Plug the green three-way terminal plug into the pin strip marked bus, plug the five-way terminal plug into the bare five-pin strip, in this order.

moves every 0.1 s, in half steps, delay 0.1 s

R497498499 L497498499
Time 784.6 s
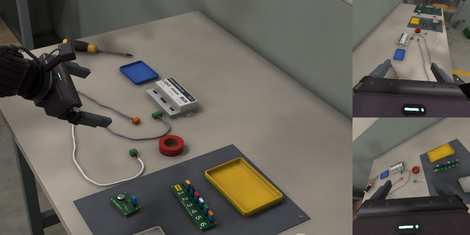C535 R464652490560559555540538416110e372645410 L429653628554557438423504437110e317626659

Re505504502
Re510516509
Re514524514
Re515526516
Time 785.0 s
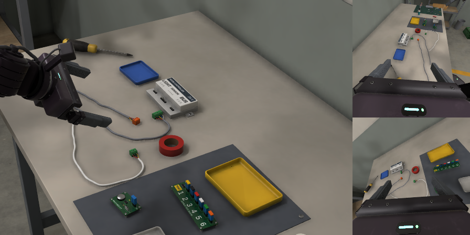C535 R464652490560559555540538416110e374649412 L429653628554557438423504437110e317626659

Re516528517
Re515522516
hold
hold
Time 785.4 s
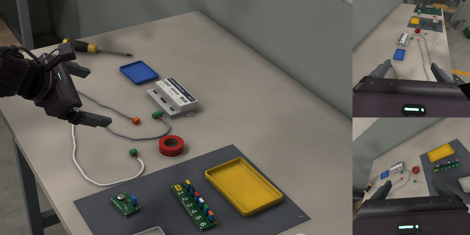C535 R464652490559559555540538416110e376654415 L429653628554557438423504437110e317626659

R499500503500500500489
R504508516498498496500e501480491
R509518533496498495479e504462483
R515528552493496494500
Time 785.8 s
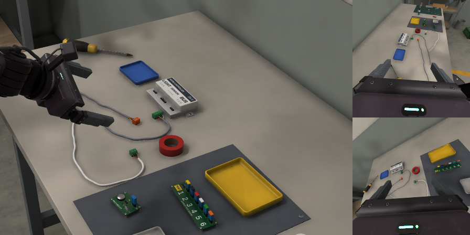C535 R465653492560559555541536416110e376652414 L429653628554557438423504437110e317626659

R519534563493494492475
R515530554493494492500 L498500501
R509520539495496493500
R506516532496496495500
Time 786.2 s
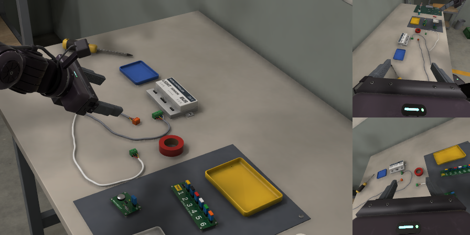C535 R470661505561559553546529416078e382638411 L429653629554557438423504437110e317626659

R507516527496498495500e527442502
R510516524496498495489e525490509
R515524537495496493500e539552532
R519538563493494492500e552602554
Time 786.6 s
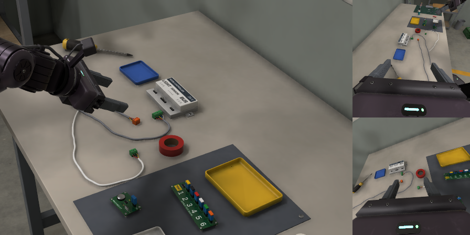C535 R472665512562559552549524416067e388635414 L429653629554557438423504437110e317626659

R524546581490492491489
R526550585489492489500
R525552583488492487490
R524552581489492489500
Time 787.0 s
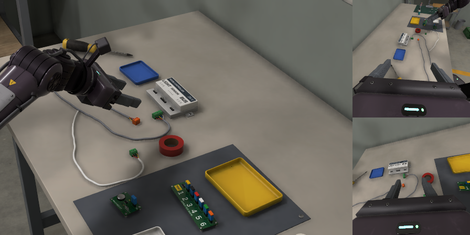C535 R478675529563558552555514417049e397651426 L429653629554557438423504437110e317626659

R525554578489494489489
R528558575489494489500
R526554565492494490500
R523548551495496493500
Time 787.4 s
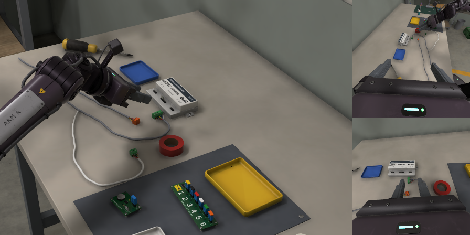C535 R485689548564558550560502420035e405663445 L429653629554557438423504437110e317626659

R517540536
R513530521499500498500
R507520508
R503510501
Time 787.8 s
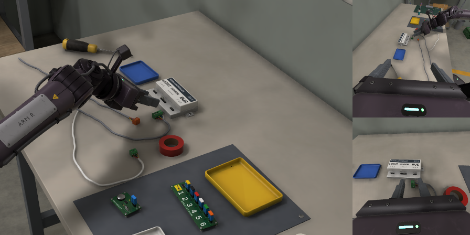C535 R488696554565557550561499421035e406666450 L429653629554557438423504437110e317626659

R499506498
hold
hold
hold
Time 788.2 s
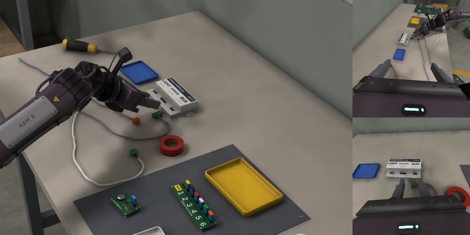C535 R488697555565557550561500421035e406666451 L429653629554557438423504437110e317626659

hold
hold
R498496494
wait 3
R507506501500500500488
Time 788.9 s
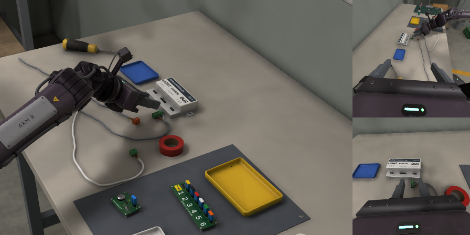C535 R488697554565557550561500421035e406666450 L429653629554557438423504437110e317626659

R513516506
R514524507
R513526506
R509522501502502499500
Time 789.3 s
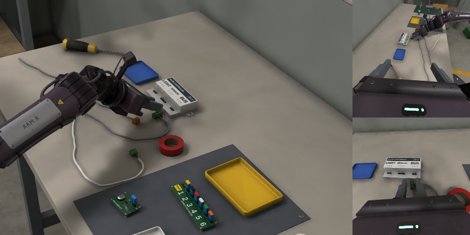C535 R492702556565557550561500421023e407667453 L429653629554557438423504437110e317626659

R504518498
R500514500
R499508498
hold
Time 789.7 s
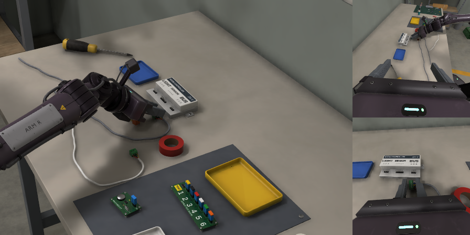C535 R492705556566557550560500420023e407668454 L429653629554557438423504437110e317626659

hold
R497498499500500500486
hold
hold
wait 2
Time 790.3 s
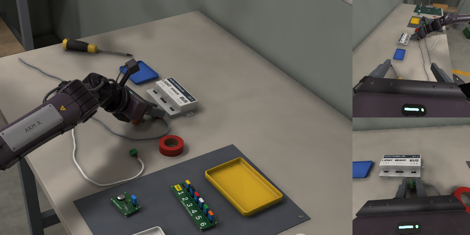C535 R492705556566557549560500420016e407668454 L429653629554557438423504437110e317626659

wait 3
R499500498500500500497
R499500498500500500497
R499500498500500500497
R499500498500500500497
R499500498500500500497
R499498498500500500497
R496498500501508502497
R493496503501518502497
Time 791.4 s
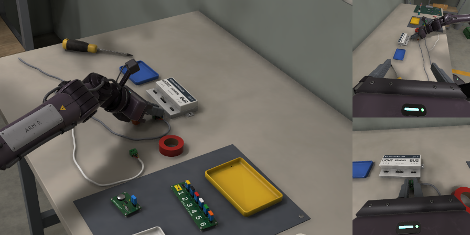C535 R492705556566557549560500420012e407668454 L429653629554557438423504437110e317626659

R488496507500528500505
R487496510499534498500
R487496510499538498500
R487496510500538500500
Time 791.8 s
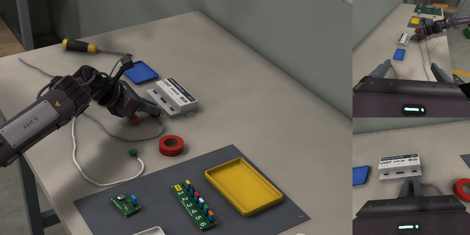C535 R490705558573558536544500410012e406670458 L429653629554557438423504437110e317626659

R487498510500538500500
R487498510502538499500
R486498508502538499500
R486498508499538498500
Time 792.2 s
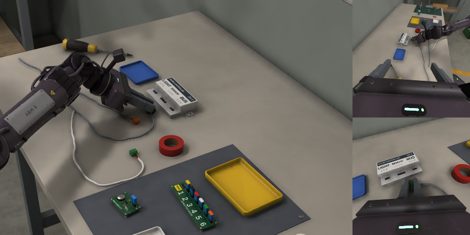C535 R488705560581557514516501401012e410670468 L429653629554557438423504437110e317626659

R488498507497534499500
R490500506500526500512
R493502503500516500500
hold
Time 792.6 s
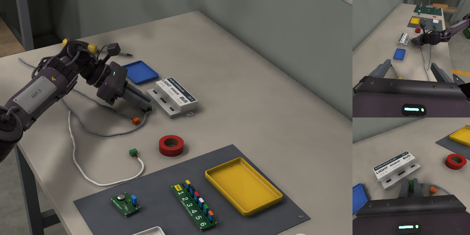C535 R485705563582557492490500401012e413666481 L429653629554557438423504437110e317626659

hold
hold
hold
hold
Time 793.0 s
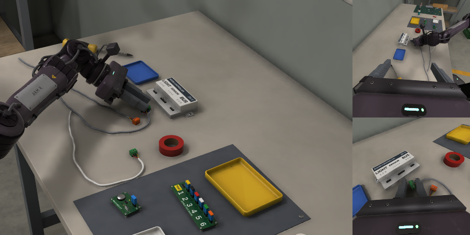C535 R485705563582557491489500401024e413666482 L429653629554557438423504437110e317626659

hold
R497480493
R495462487501496497500
R496462484500476496500
R496470484500456496500
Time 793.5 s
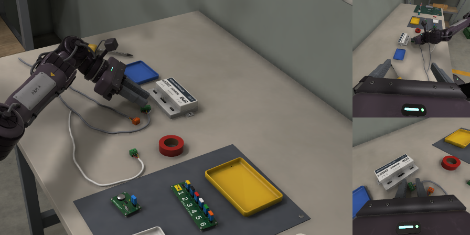C535 R484699561583556497497500400024e414665475 L429653629554557438423504437110e317626659

R492476481500444494500e465526408
R491476478501440491503e455526404
R488478477501438491500e455510406
R488482477503436492504e466490410
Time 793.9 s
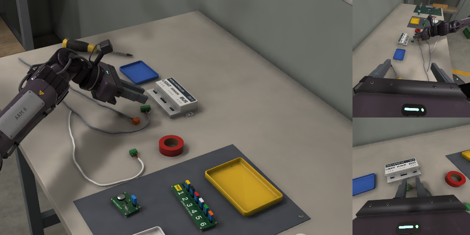C535 R482694557579551534540499408024e405669454 L429653629554557438423504437110e317626659

R486486476504436494500
R485490474504438494506
R484490470503436497500
R483492468502436499500
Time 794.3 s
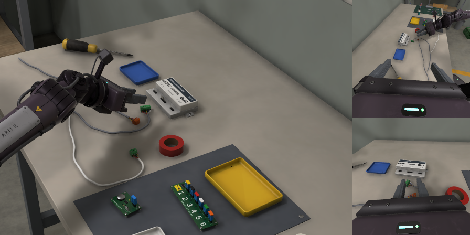C535 R479692551556547568578497437030e402661437 L429653629554557438423504437110e317626659

R486494467501436502500
R486496465499436503504
R485496463497438503500
R484498461494438502500
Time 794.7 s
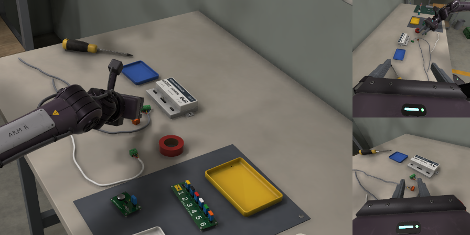C535 R476691544518548586598498481034e406652435 L429653629554557438423504437110e317626659

R486498460492436501500
R489498461492440501503
R492496471494456500500
R496496480494470500500
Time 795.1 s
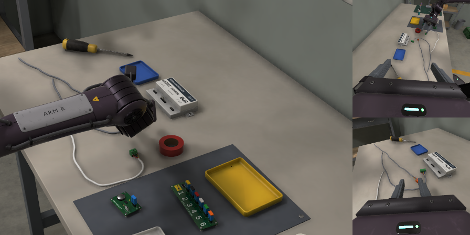C535 R474691536484552584598498519037e415645443 L429653629554557438423504437110e317626659

R496498484494478500500
R495500487496480500500
R493500488497480499500e529456555
R497498486497480499500e526440552
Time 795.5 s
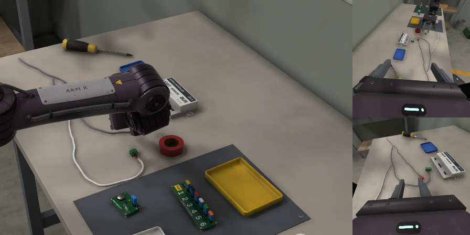C535 R473691533468554578593499538037e424634456 L429653629554557438423504437110e317626659

R500500474495482498500e521438546
R504502457492482497500e516446545
R504504446492482497500e512458547
R513508443494486496500e508474536
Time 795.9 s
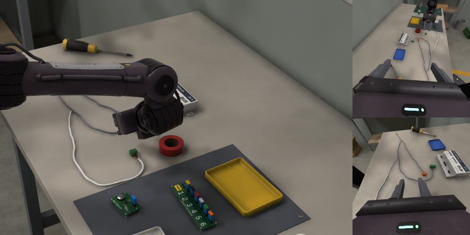C535 R474692526460558571587499549037e427624462 L429653629554557438423504437110e317626659

R522516442495494498500e503492518
R518522454495498498500e503508512
R509524475495500498500e502516514
R503520490e503516512
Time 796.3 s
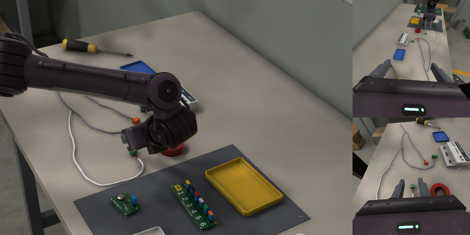C535 R479696516458561567585500553037e427621466 L429653628554557438423504437110e317626659

R499512498e500510504
hold
hold
hold
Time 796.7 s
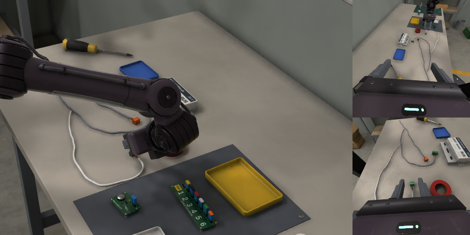C535 R479698516458562566585500553037e427622466 L429653629554557438423504437110e317626659

hold
hold
R496500500
R494500500
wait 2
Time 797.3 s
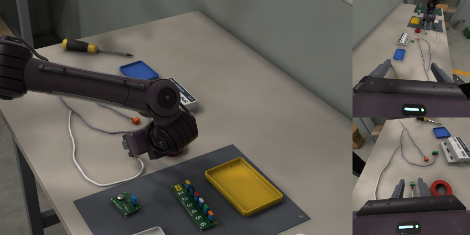C535 R479698516458562567585500553037e427622466 L429653629554557438423504437110e317626659

R493506505500500500488
R489516511
R488524513e499514498
R492524512502502499500e500516494
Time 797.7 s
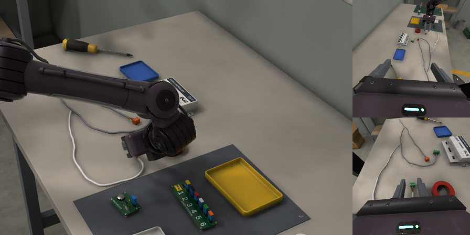C535 R478701518458562566585500553025e427623465 L429653629554557438423504437110e317626659

R492522507e500518500
R494518502e501518508
R496512500500500500500e501514513
R497506499e502510510
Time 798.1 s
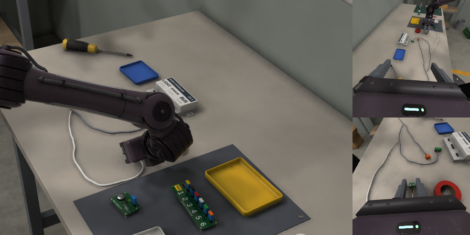C535 R477706519459561567585500553025e427625464 L429653629554557438423504437110e317626659

R497502499
hold
R497498499
R497498499500500500475
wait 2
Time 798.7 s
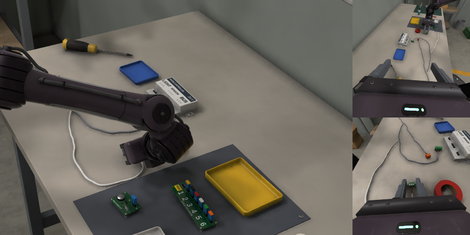C535 R477706519458561567585500553025e427626465 L429653629554557438423504437110e317626659

hold
hold
hold
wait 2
R497484499
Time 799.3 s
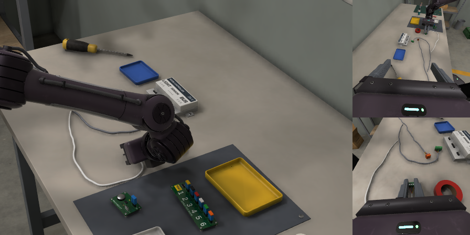C535 R477706519458561567585500553014e427626465 L429653629554557438423504437110e317626659

R499468503500502500500
R502454510500512500500
R506448519500524500500
R512448530500540500500
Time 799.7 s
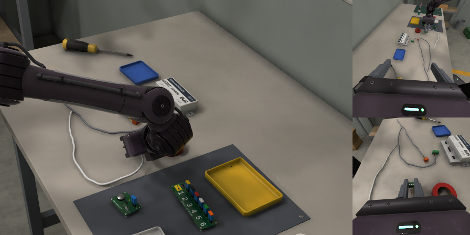C535 R478701521461561569587500549014e426622461 L429653629554557438423504437110e317626659

R518452538501552502500
R524456544500558500500
R528462549502560499500
R530468553502562499500
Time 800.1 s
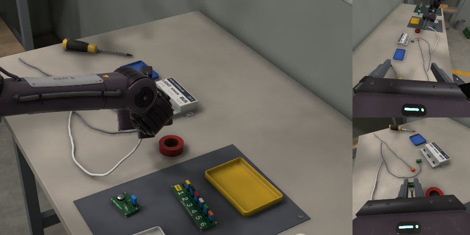C535 R483689530492562578600501510014e418626441 L429653628554557438423504437110e317626659

R529476555500562500500
R529484555502560499500
R529490555502560499500
R531498554500562500500
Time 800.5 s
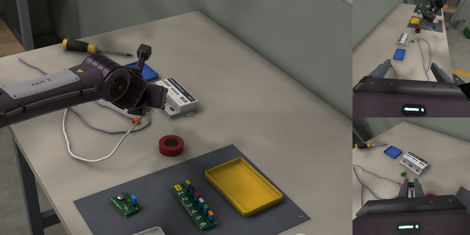C535 R490685542528561574593501464014e416630439 L429653629554557438423504437110e317626659

R530504553500560500500
R529512551500560500500
R528520547500558500500
R524526538500550500500e528518579
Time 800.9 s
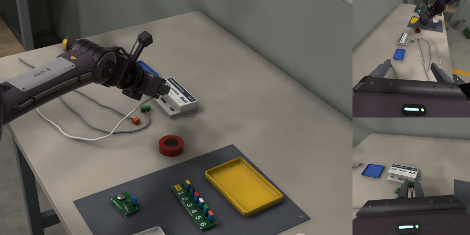C535 R497686553558561554568501426014e422634451 L429653629554557438423504437110e317626659

R518528527500538500500e522512569
R512528519500520500500e512516551
R507524512e506514530
R503518503
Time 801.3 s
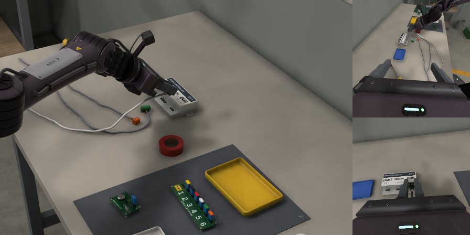C535 R501691559568561539549502413014e424636460 L429653629554557438423504437110e317626659

R500508500
hold
hold
R499500498
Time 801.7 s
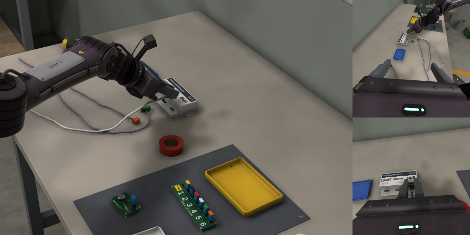C535 R502694560568561539549501413014e425637461 L429653629554557438423504437110e317626659

hold
hold
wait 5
R500496496
hold
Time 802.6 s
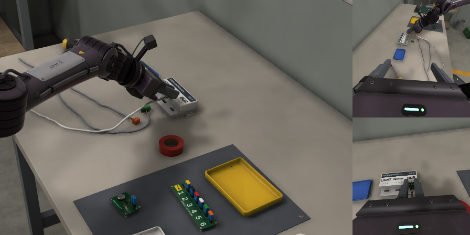C535 R502694560568562539549501413014e425637461 L429653629554557438423504437110e317626659

hold
hold
R497508499
R498516501501502502500
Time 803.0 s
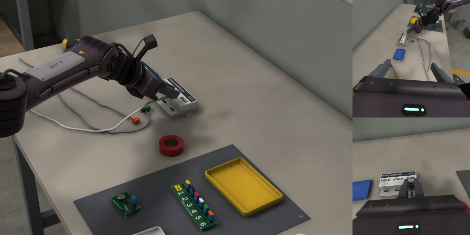C535 R502694559568562539549501413014e425637461 L429653629554557438423504437110e317626659

R498520501
R499520498
R498516496
R498510496
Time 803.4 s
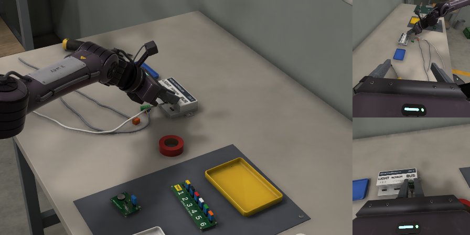C535 R502699560568562539548502412014e424639462 L429653629554557438423504437110e317626659

hold
R497500499
hold
hold
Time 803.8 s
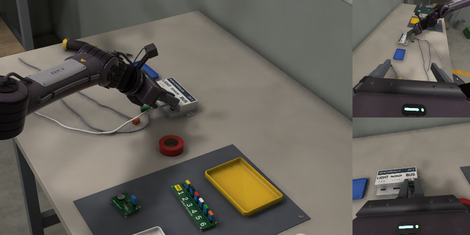C535 R502699560568562539548502412014e424639462 L429653629554557438423504437110e317626659

R498500496
R498504496
R498506496
R499506498
R499510498
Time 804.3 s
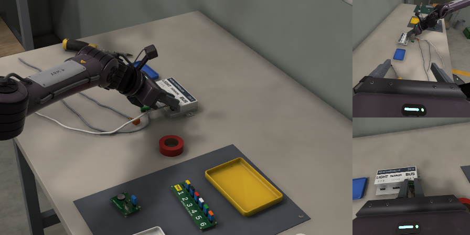C535 R502700560568562539548502412014e424640463 L429653629554557438423504437110e317626659

R499516498
R499520498
R498524496
R498530496
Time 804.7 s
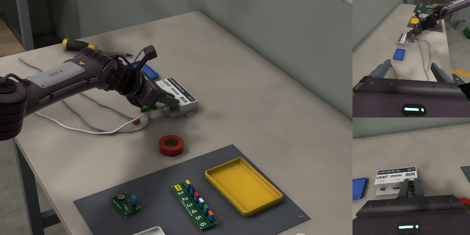C535 R502700560569561539548502412014e424640463 L429652629554557438423505437110e317626659

R498534496
R497538497
R497540497496498506500
hold
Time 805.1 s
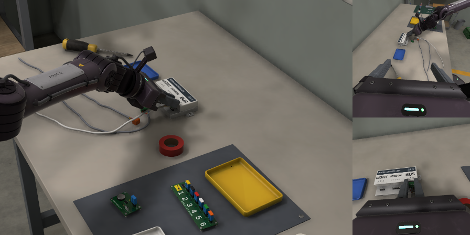C535 R502701560570559540548502412015e424641463 L428653629554557438423504437110e317626659

hold
hold
hold
R494518496
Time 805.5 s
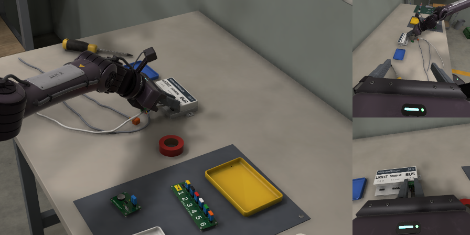C535 R502701560570560540548502413015e424641463 L429653629554557438423504437110e317626659

R494504496496500506510
R494500496498500505507
R498498494
hold
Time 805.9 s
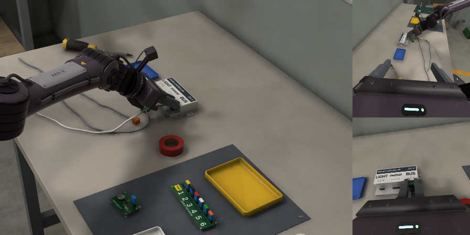C535 R502702560568562539548502413014e424640463 L429653629554557438423504437110e317626659

hold
hold
hold
R497492497
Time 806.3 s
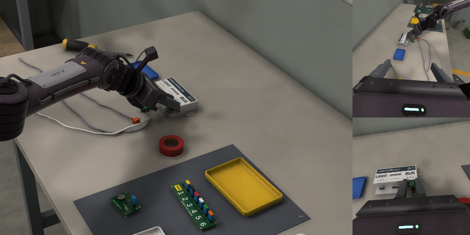C535 R502701559568562539548502413022e424640463 L429653629554557438423504437110e317626659

R494486496
R494482496
R494484496
R496490495
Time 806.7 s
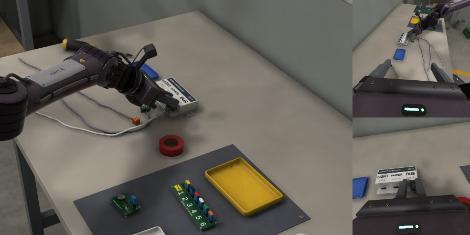C535 R501698559568562539548502413022e424639461 L429653629554557438423504437110e317626659

hold
hold
R497498499500500500478
hold
hold
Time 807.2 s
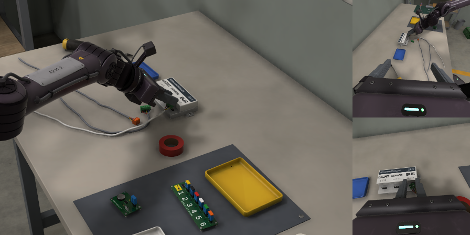C535 R501698559568563539548502413022e424639461 L429653629554557438423504437110e317626659

R499498498
hold
hold
hold
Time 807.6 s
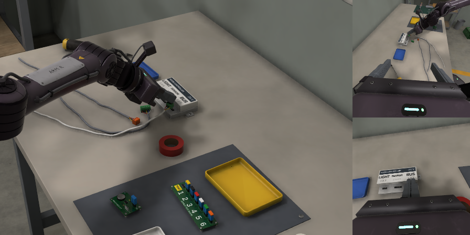C535 R501698559568563539548502413000e424639461 L429653629554557438423504437110e317626659

hold
hold
R497502499
R497508499
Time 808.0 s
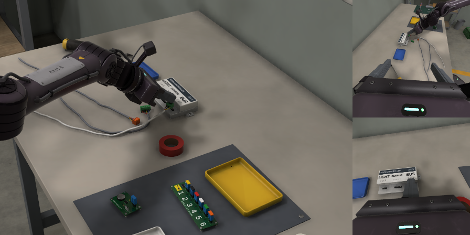C535 R501698559568563539548502413000e424639461 L429653629554557438423504437110e317626659

R498512496
R500520496
R502526495
R501532493
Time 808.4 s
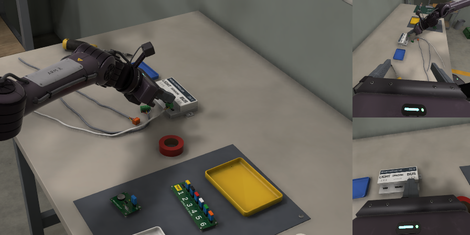C535 R500698560568561540549503413000e424639461 L428652629554557438423505437110e317626659

R505538491
R510540487
R511536485
R510536483494502502500 L503500497
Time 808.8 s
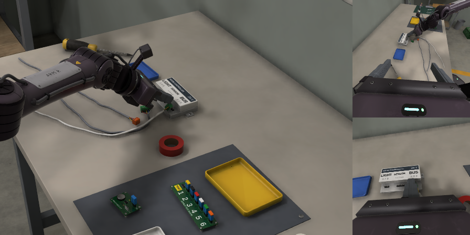C535 R499700561568560541549503413000e424640462 L428653629554557438423505437110e317626659

hold
hold
R507526486
R504518490
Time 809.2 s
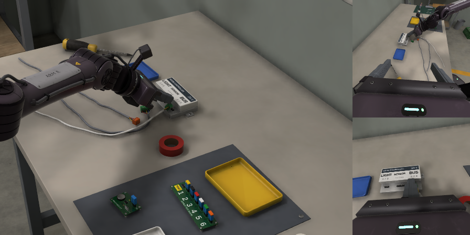C535 R499700561568560541550503413000e424640462 L428653629554557438423504437110e318626659

R501510493 L503498497
R500502494
R498498494
R498494494498502501537 L497498497
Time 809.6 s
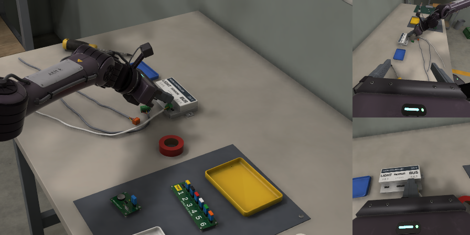C535 R499699561568562540549502413000e424640462 L429653629554557438423504437110e317626659

R497488493
R496480491
R493476488
R489476483
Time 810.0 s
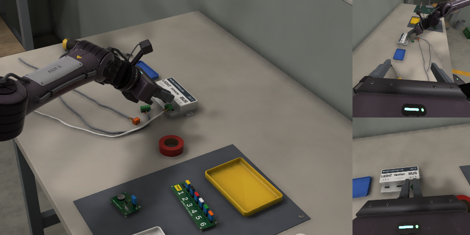C535 R499696560568562539548502412024e424638460 L429653629554557438423504437110e317626659

R490482487
R496488491 L498498496
hold
hold
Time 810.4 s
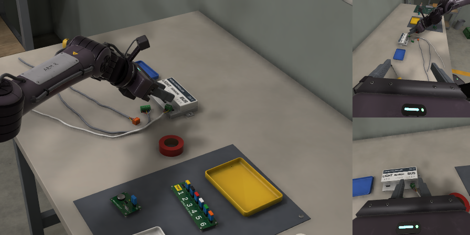C535 R497693558568562539548502412037e424637458 L429653629554557438423504437110e317626659

hold
R499500498502488499486
R500504500501478497500
R501506497501474497500
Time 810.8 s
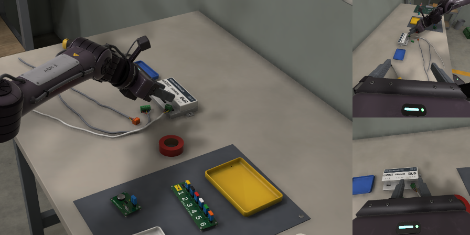C535 R498694558565562544555502417037e423637456 L429653629554557438423504437110e317626659

R502508499503470497500
R502508499503468497500
R500510500503470497500
R500508500503470497500
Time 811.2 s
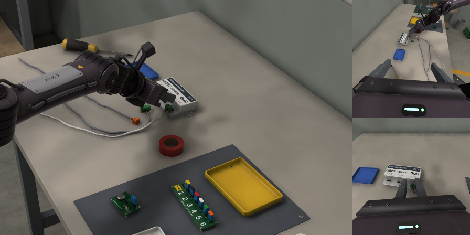C535 R498696559556560558571501430023e422637454 L429653629554557438423504437110e317626659

R497510499501470497500
R497510499501472497500
R500514500501476497500
R501518497501486497500
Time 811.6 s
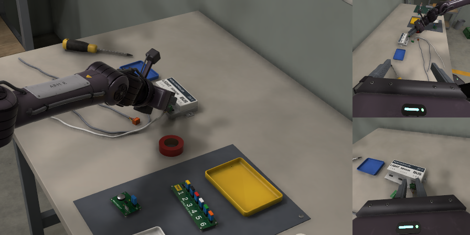C535 R498699559542558570586500448023e422637454 L429653629554557438423504437110e317626659

R501518497
R499514498
R497506499
R497502499
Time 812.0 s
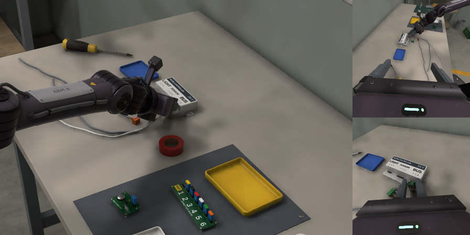C535 R499702559541557571587500450023e422639454 L429653629554557438423504437110e317626659

hold
hold
R499498498500500500477
hold
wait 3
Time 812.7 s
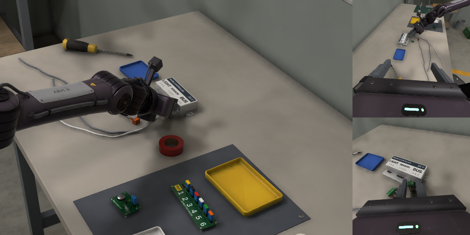C535 R499702559541557571587500450016e422639455 L429653629554557438423504437110e317626659

hold
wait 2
R498494496501512502500
R498490496499526503500
R497486497496534502500e502496504
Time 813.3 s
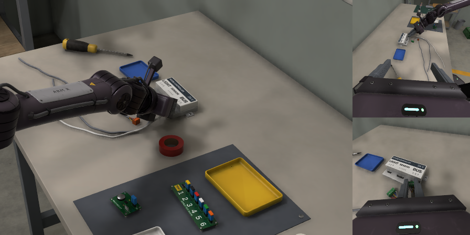C535 R499702558545558568583501444014e422639454 L429653629554557438423504437110e317626659

R495486498496536502500e504496509
R497486497497538503500e507498517
R496488495497538503500
R498492496496534502500
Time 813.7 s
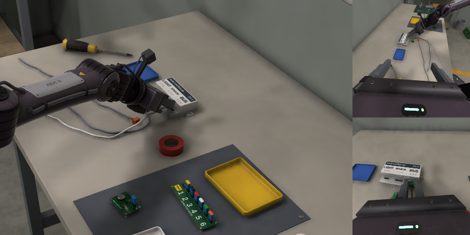C535 R498699558559560554567501426014e422638455 L429653629554557438423504437110e317626659

R498496496496528502500
R497498497499516503500
R498500496501506502500
R499500498500502500500
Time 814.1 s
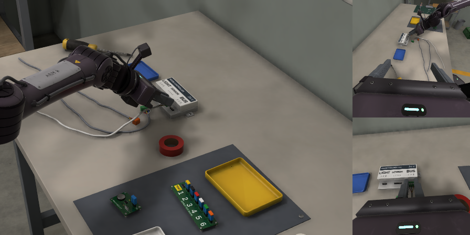C535 R498699558567562540551500414014e424639459 L429653629554557438423504437110e317626659

hold
hold
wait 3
R498498496
hold
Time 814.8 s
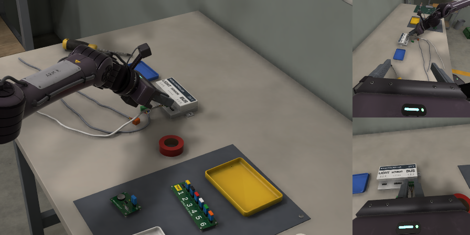C535 R498699558568562539550500414014e424639459 L429653629554557438423504437110e317626659

hold
hold
R500498500
R503498501
R506500504498500501500
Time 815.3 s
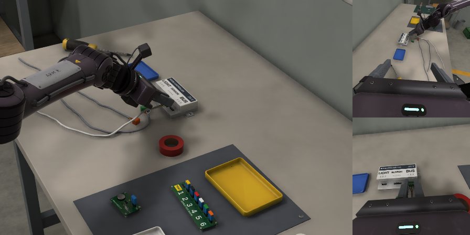C535 R499699558568562539550500414014e424639459 L429653629554557438423504437110e317626659

R508500503
R508500503
R506502504
R503502503
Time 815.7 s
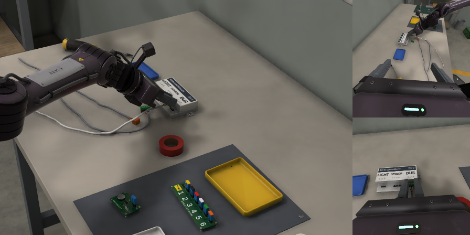C535 R501699559567563539550499414014e424639461 L429653629554557438423504437110e317626659

hold
hold
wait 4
R499500498
R499502498
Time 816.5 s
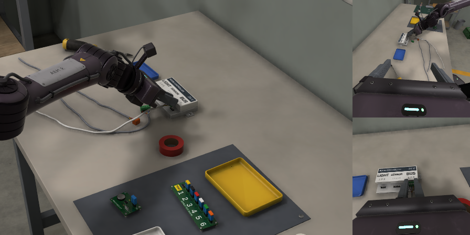C535 R501700560567563539550499414014e424639462 L429653629554557438423504437110e317626659

R499504498
R499504498
R498506496
R498510496
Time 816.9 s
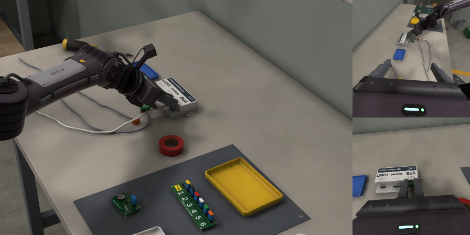C535 R501700560568563539550499414014e424640463 L429653629554557438423504437110e317626659

hold
hold
hold
R498512496
R498516496
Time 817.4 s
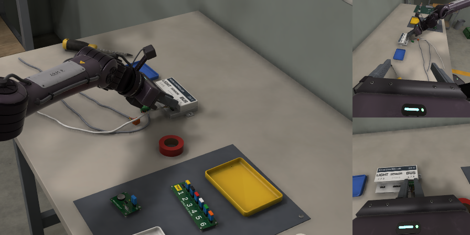C535 R501701560568562539550499414014e424640462 L429653629554557438423504437110e317626659

R498522496
R498526496497500503500
R498530496
R498534496
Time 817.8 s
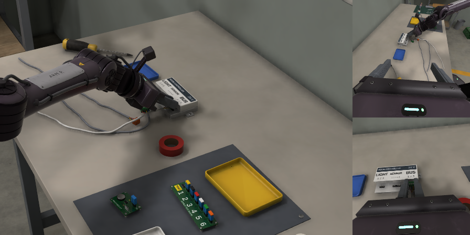C535 R501702560568562539550499413014e424640463 L429653629554557438423504437110e317626659

hold
R498526496
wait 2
R498528496
R498530496
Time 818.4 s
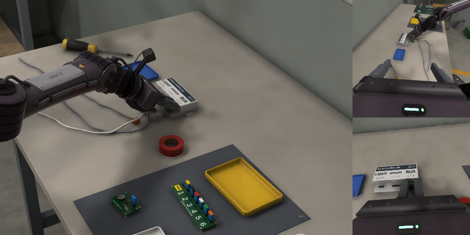C535 R501703560569561539550499413014e424641463 L429653629554557438423504437110e317626659

R498532496
hold
hold
R498518496
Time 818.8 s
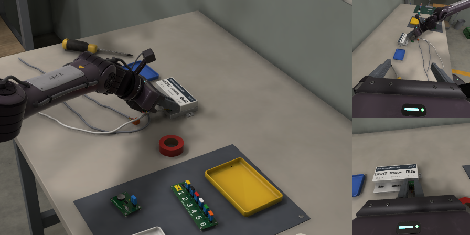C535 R501703560569561539550500413015e424641463 L429653629554557438423504437110e318626659

R498508496
R498502496
R497496497 L497496497
R497494497
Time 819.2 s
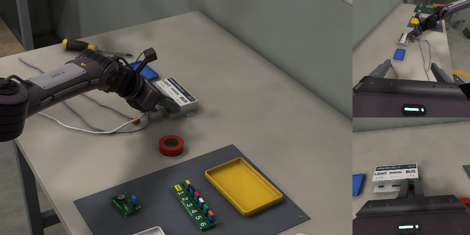C535 R501703560567563538550499413014e424641463 L429653629554557438423504437110e317626659

hold
hold
hold
R497498497
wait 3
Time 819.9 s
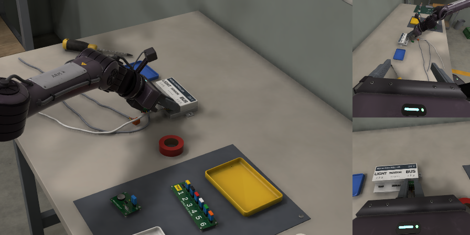C535 R501703560567563538550499413014e424641463 L429653629554557438423504437110e317626659

hold
hold
hold
hold
R498498496500500500513
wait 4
R497498499
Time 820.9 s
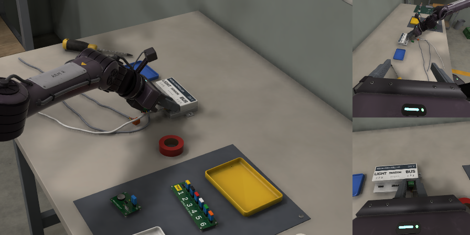C535 R501703560567563538550499413027e424641463 L429653629554557438423504437110e317626659

hold
R497490497500498500500
R491474495500494500500
R488468496502480499500 L498498496
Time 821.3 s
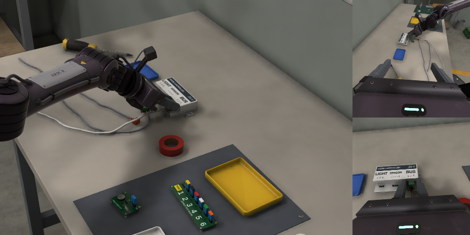C535 R500700560566563540552499415027e424639462 L429653629554557438423504437110e317626659

R487472499502464499500
R486478502500450500500
R481478501500444500507
R476478499503442501500
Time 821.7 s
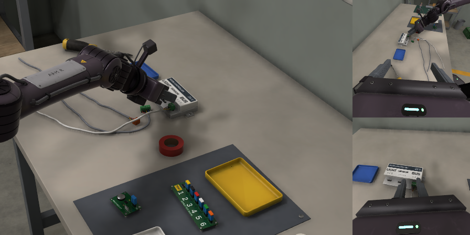C535 R498696560553563557574499433027e423636457 L429653629554557438423504437110e317626659

R471482499503440501512
R469486498502440499500
R466494496502442499514
R464504497501442502500
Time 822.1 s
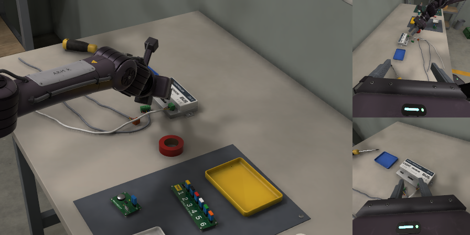C535 R491693560518562576597499477046e424632455 L429653629554557438423504437110e317626659

R465512499501442502500
R471512499502448499500
R476512499500456500500
R483510500500468500500
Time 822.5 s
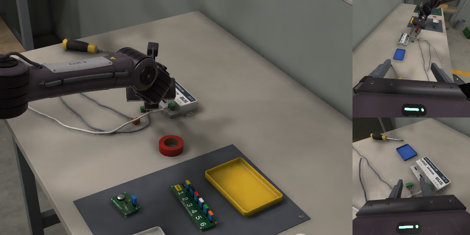C535 R485695560490562578599500513046e426629463 L429653629554557438423504437110e317626659

R487510501500480500500
R491510499500490500500
R496506500
R497504499
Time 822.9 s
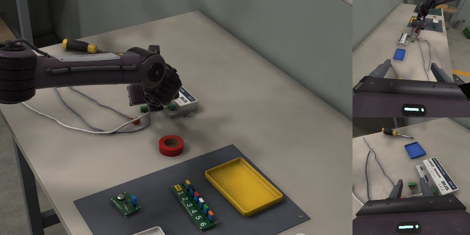C535 R484698560480562576597499526046e428628473 L429653629554557438423504437110e317626659

hold
hold
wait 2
R495508504501498502489
R493516509
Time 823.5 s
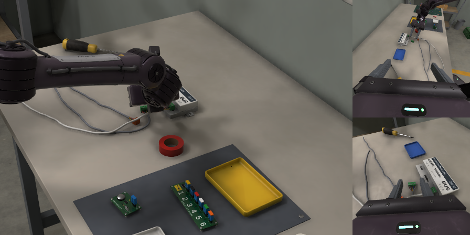C535 R484698561480562576597500526046e428629474 L429653629554557438423504437110e317626659

R494524511
R495524509
R495522504
R496518500
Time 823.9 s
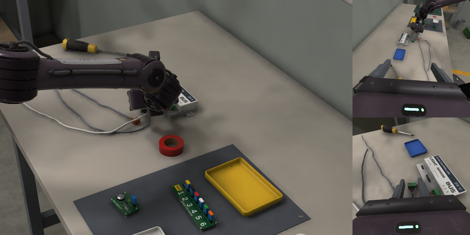C535 R483704563478561576596501527035e428632478 L429653629554557438423504437110e317626659

R496512500
R497506499
hold
hold
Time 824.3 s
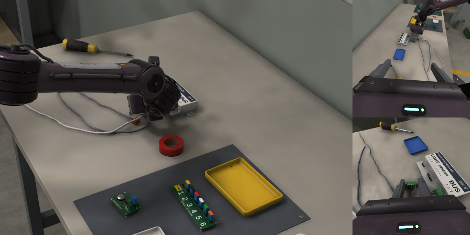C535 R483706564478561576596500527035e427633479 L429653629554557438423504437110e317626659

R498498496500498500465
hold
hold
hold
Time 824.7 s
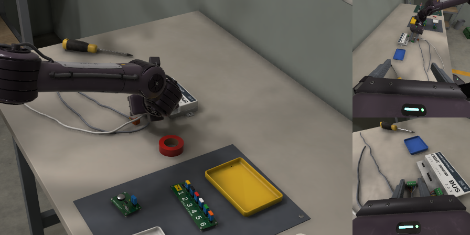C535 R483706563478562576596501528035e427633480 L429653629554557438423504437110e317626659

hold
hold
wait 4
R495498498
hold
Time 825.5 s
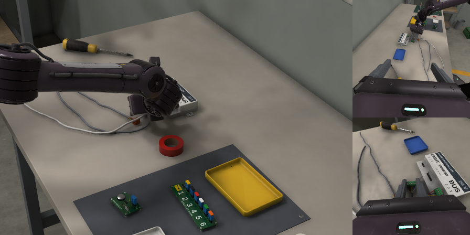C535 R483707563478562576596501528024e427633480 L429653629554557438423504437110e317626659

hold
hold
R497486497
R497476497500504500500
R499470498500516500500
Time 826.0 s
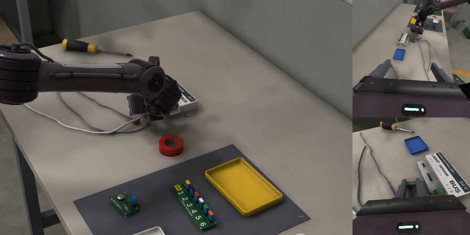C535 R483705564478562576596500527024e428632477 L429653629554557438423504437110e317626659

R500468500500528500500
R504468500500542500500
R507466501502552499500
R510466503502556499500
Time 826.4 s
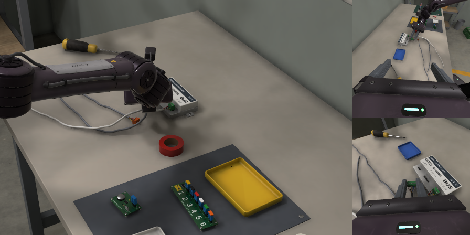C535 R484699564498562578600501502024e425633460 L429653629554557438423504437110e317626659

R514466503500556500500
R518472508500558500500
R522480511500558500500
R524492512500558500500
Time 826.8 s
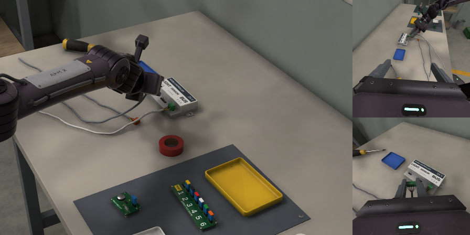C535 R487692566531562572591501459024e423636454 L429653629554557438423504437110e317626659

R526502511500558500500
R523512510499556498500
R518520508499554498500
R514524503500544500500
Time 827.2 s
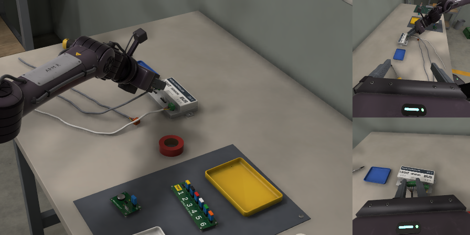C535 R493694568559562552566501425024e424640462 L429653629554557438423504437110e317626659

R509524501500530500500
R506522500498516501500
R504516498
R499508498
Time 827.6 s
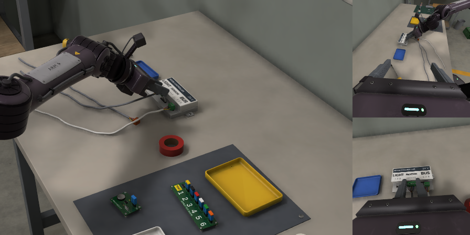C535 R495698569568562540550501413024e424642467 L429653629554557438423504437110e317626659

R497504499
hold
hold
hold
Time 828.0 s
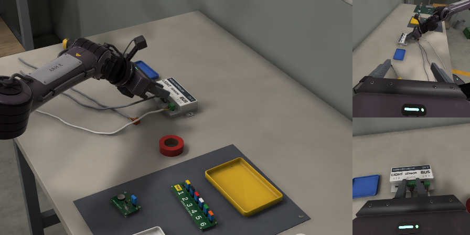C535 R495700569568562539550501413024e424643468 L429653629554557438423504437110e317626659

hold
hold
hold
hold
R501498497
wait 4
R499500498
R499502498501502497500
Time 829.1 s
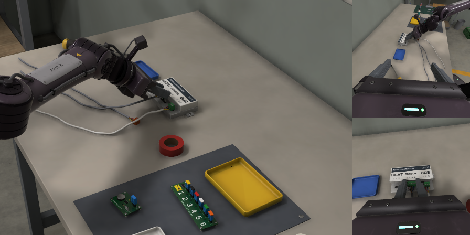C535 R496700569568562540550501413024e424643468 L429653629554557438423504437110e317626659

R497504499
R497504497500500500500
R498504496
R498508496
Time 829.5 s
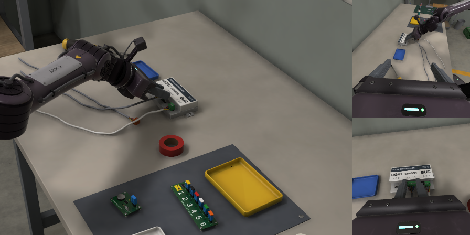C535 R496701569568562539549501413024e424643468 L429653629554557438423504437110e317626659

R498510496
hold
hold
R498512496
R498518496
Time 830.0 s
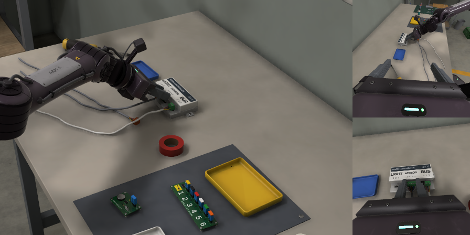C535 R496701569569561539549501413024e424644468 L429653629554557438423504437110e317626659

R498522496
R498526496
R498530496
R498536496
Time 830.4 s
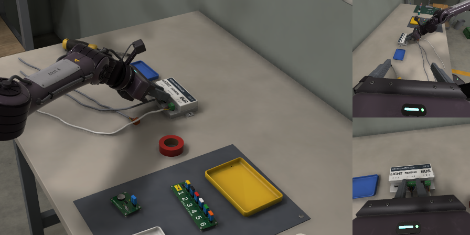C535 R495702569569560540549501413024e424644468 L429652629554557438423504437110e317626659

R498538496
R498536496
hold
R498534496
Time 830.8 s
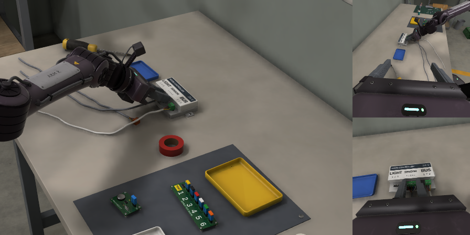C535 R496703570570559540549501413025e424645469 L429652629554557438423505437110e317626659

hold
hold
R498520496
R498510496
R498500496
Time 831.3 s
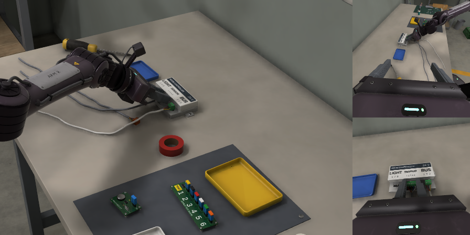C535 R496703570569560540549501413024e424645469 L429653629554557438423504437110e318626659

R498494496
hold
R498492496
hold
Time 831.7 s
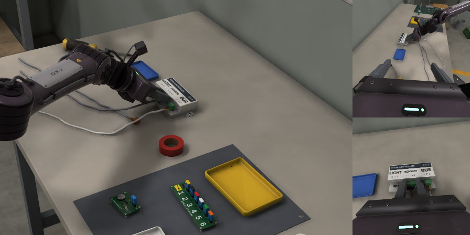C535 R496703570568562539549501413024e424644469 L429653629554557438423504437110e317626659

L497498497
R497498497
hold
R498498496500500500500
hold
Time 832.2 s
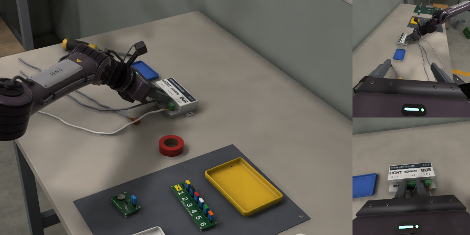C535 R496703570568562539549501413024e424644469 L429653629554557438423504437110e317626659

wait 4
R498498496500500500513
hold
hold
hold
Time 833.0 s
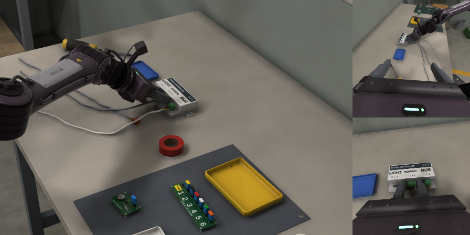C535 R496703569568562539549501413037e424644469 L429653629554557438423504437110e317626659

hold
R495486498
R491466495 L498498496
R486446486
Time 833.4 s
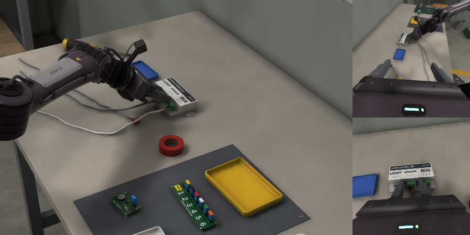C535 R495700569568562539549501413037e424643468 L429653629554557438423504437110e317626659

R475434476
R463428463
R454428450
R451440444
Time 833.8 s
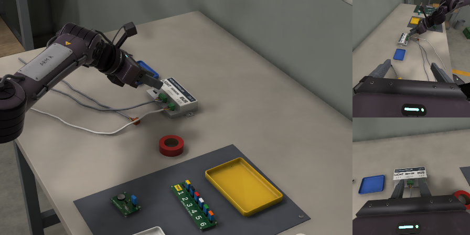C535 R489687563568562539549501413037e424640461 L429653629554557438423504437110e317626659

R454458445
R462474455
R472484468
R482492482
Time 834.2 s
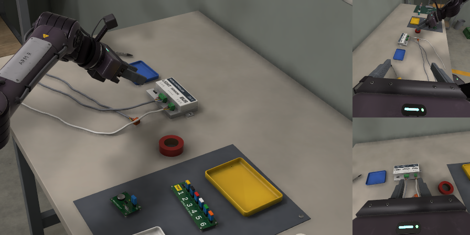C535 R480678553568562539549501413037e421637449 L429653629554557438423504437110e317626659

hold
hold
R499500498
hold
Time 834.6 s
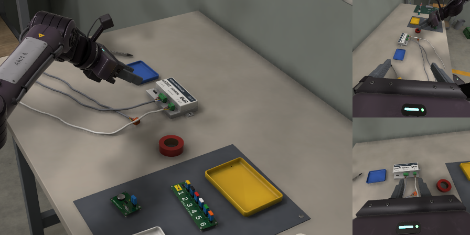C535 R479678551568562539549501413037e420636447 L429653629554557438423504437110e317626659

hold
hold
hold
hold
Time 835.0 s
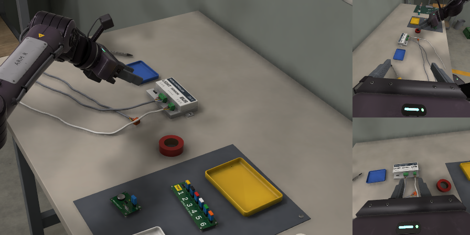C535 R479678551568562539549501413037e420636447 L429653629554557438423504437110e317626659

hold
hold
hold
hold
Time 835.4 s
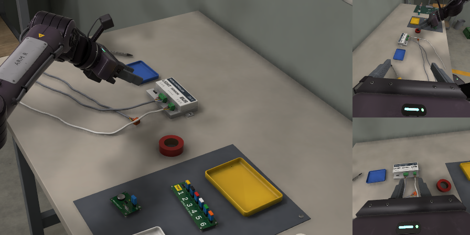C535 R479678551568562539549501413037e420636447 L429653629554557438423504437110e317626659

done
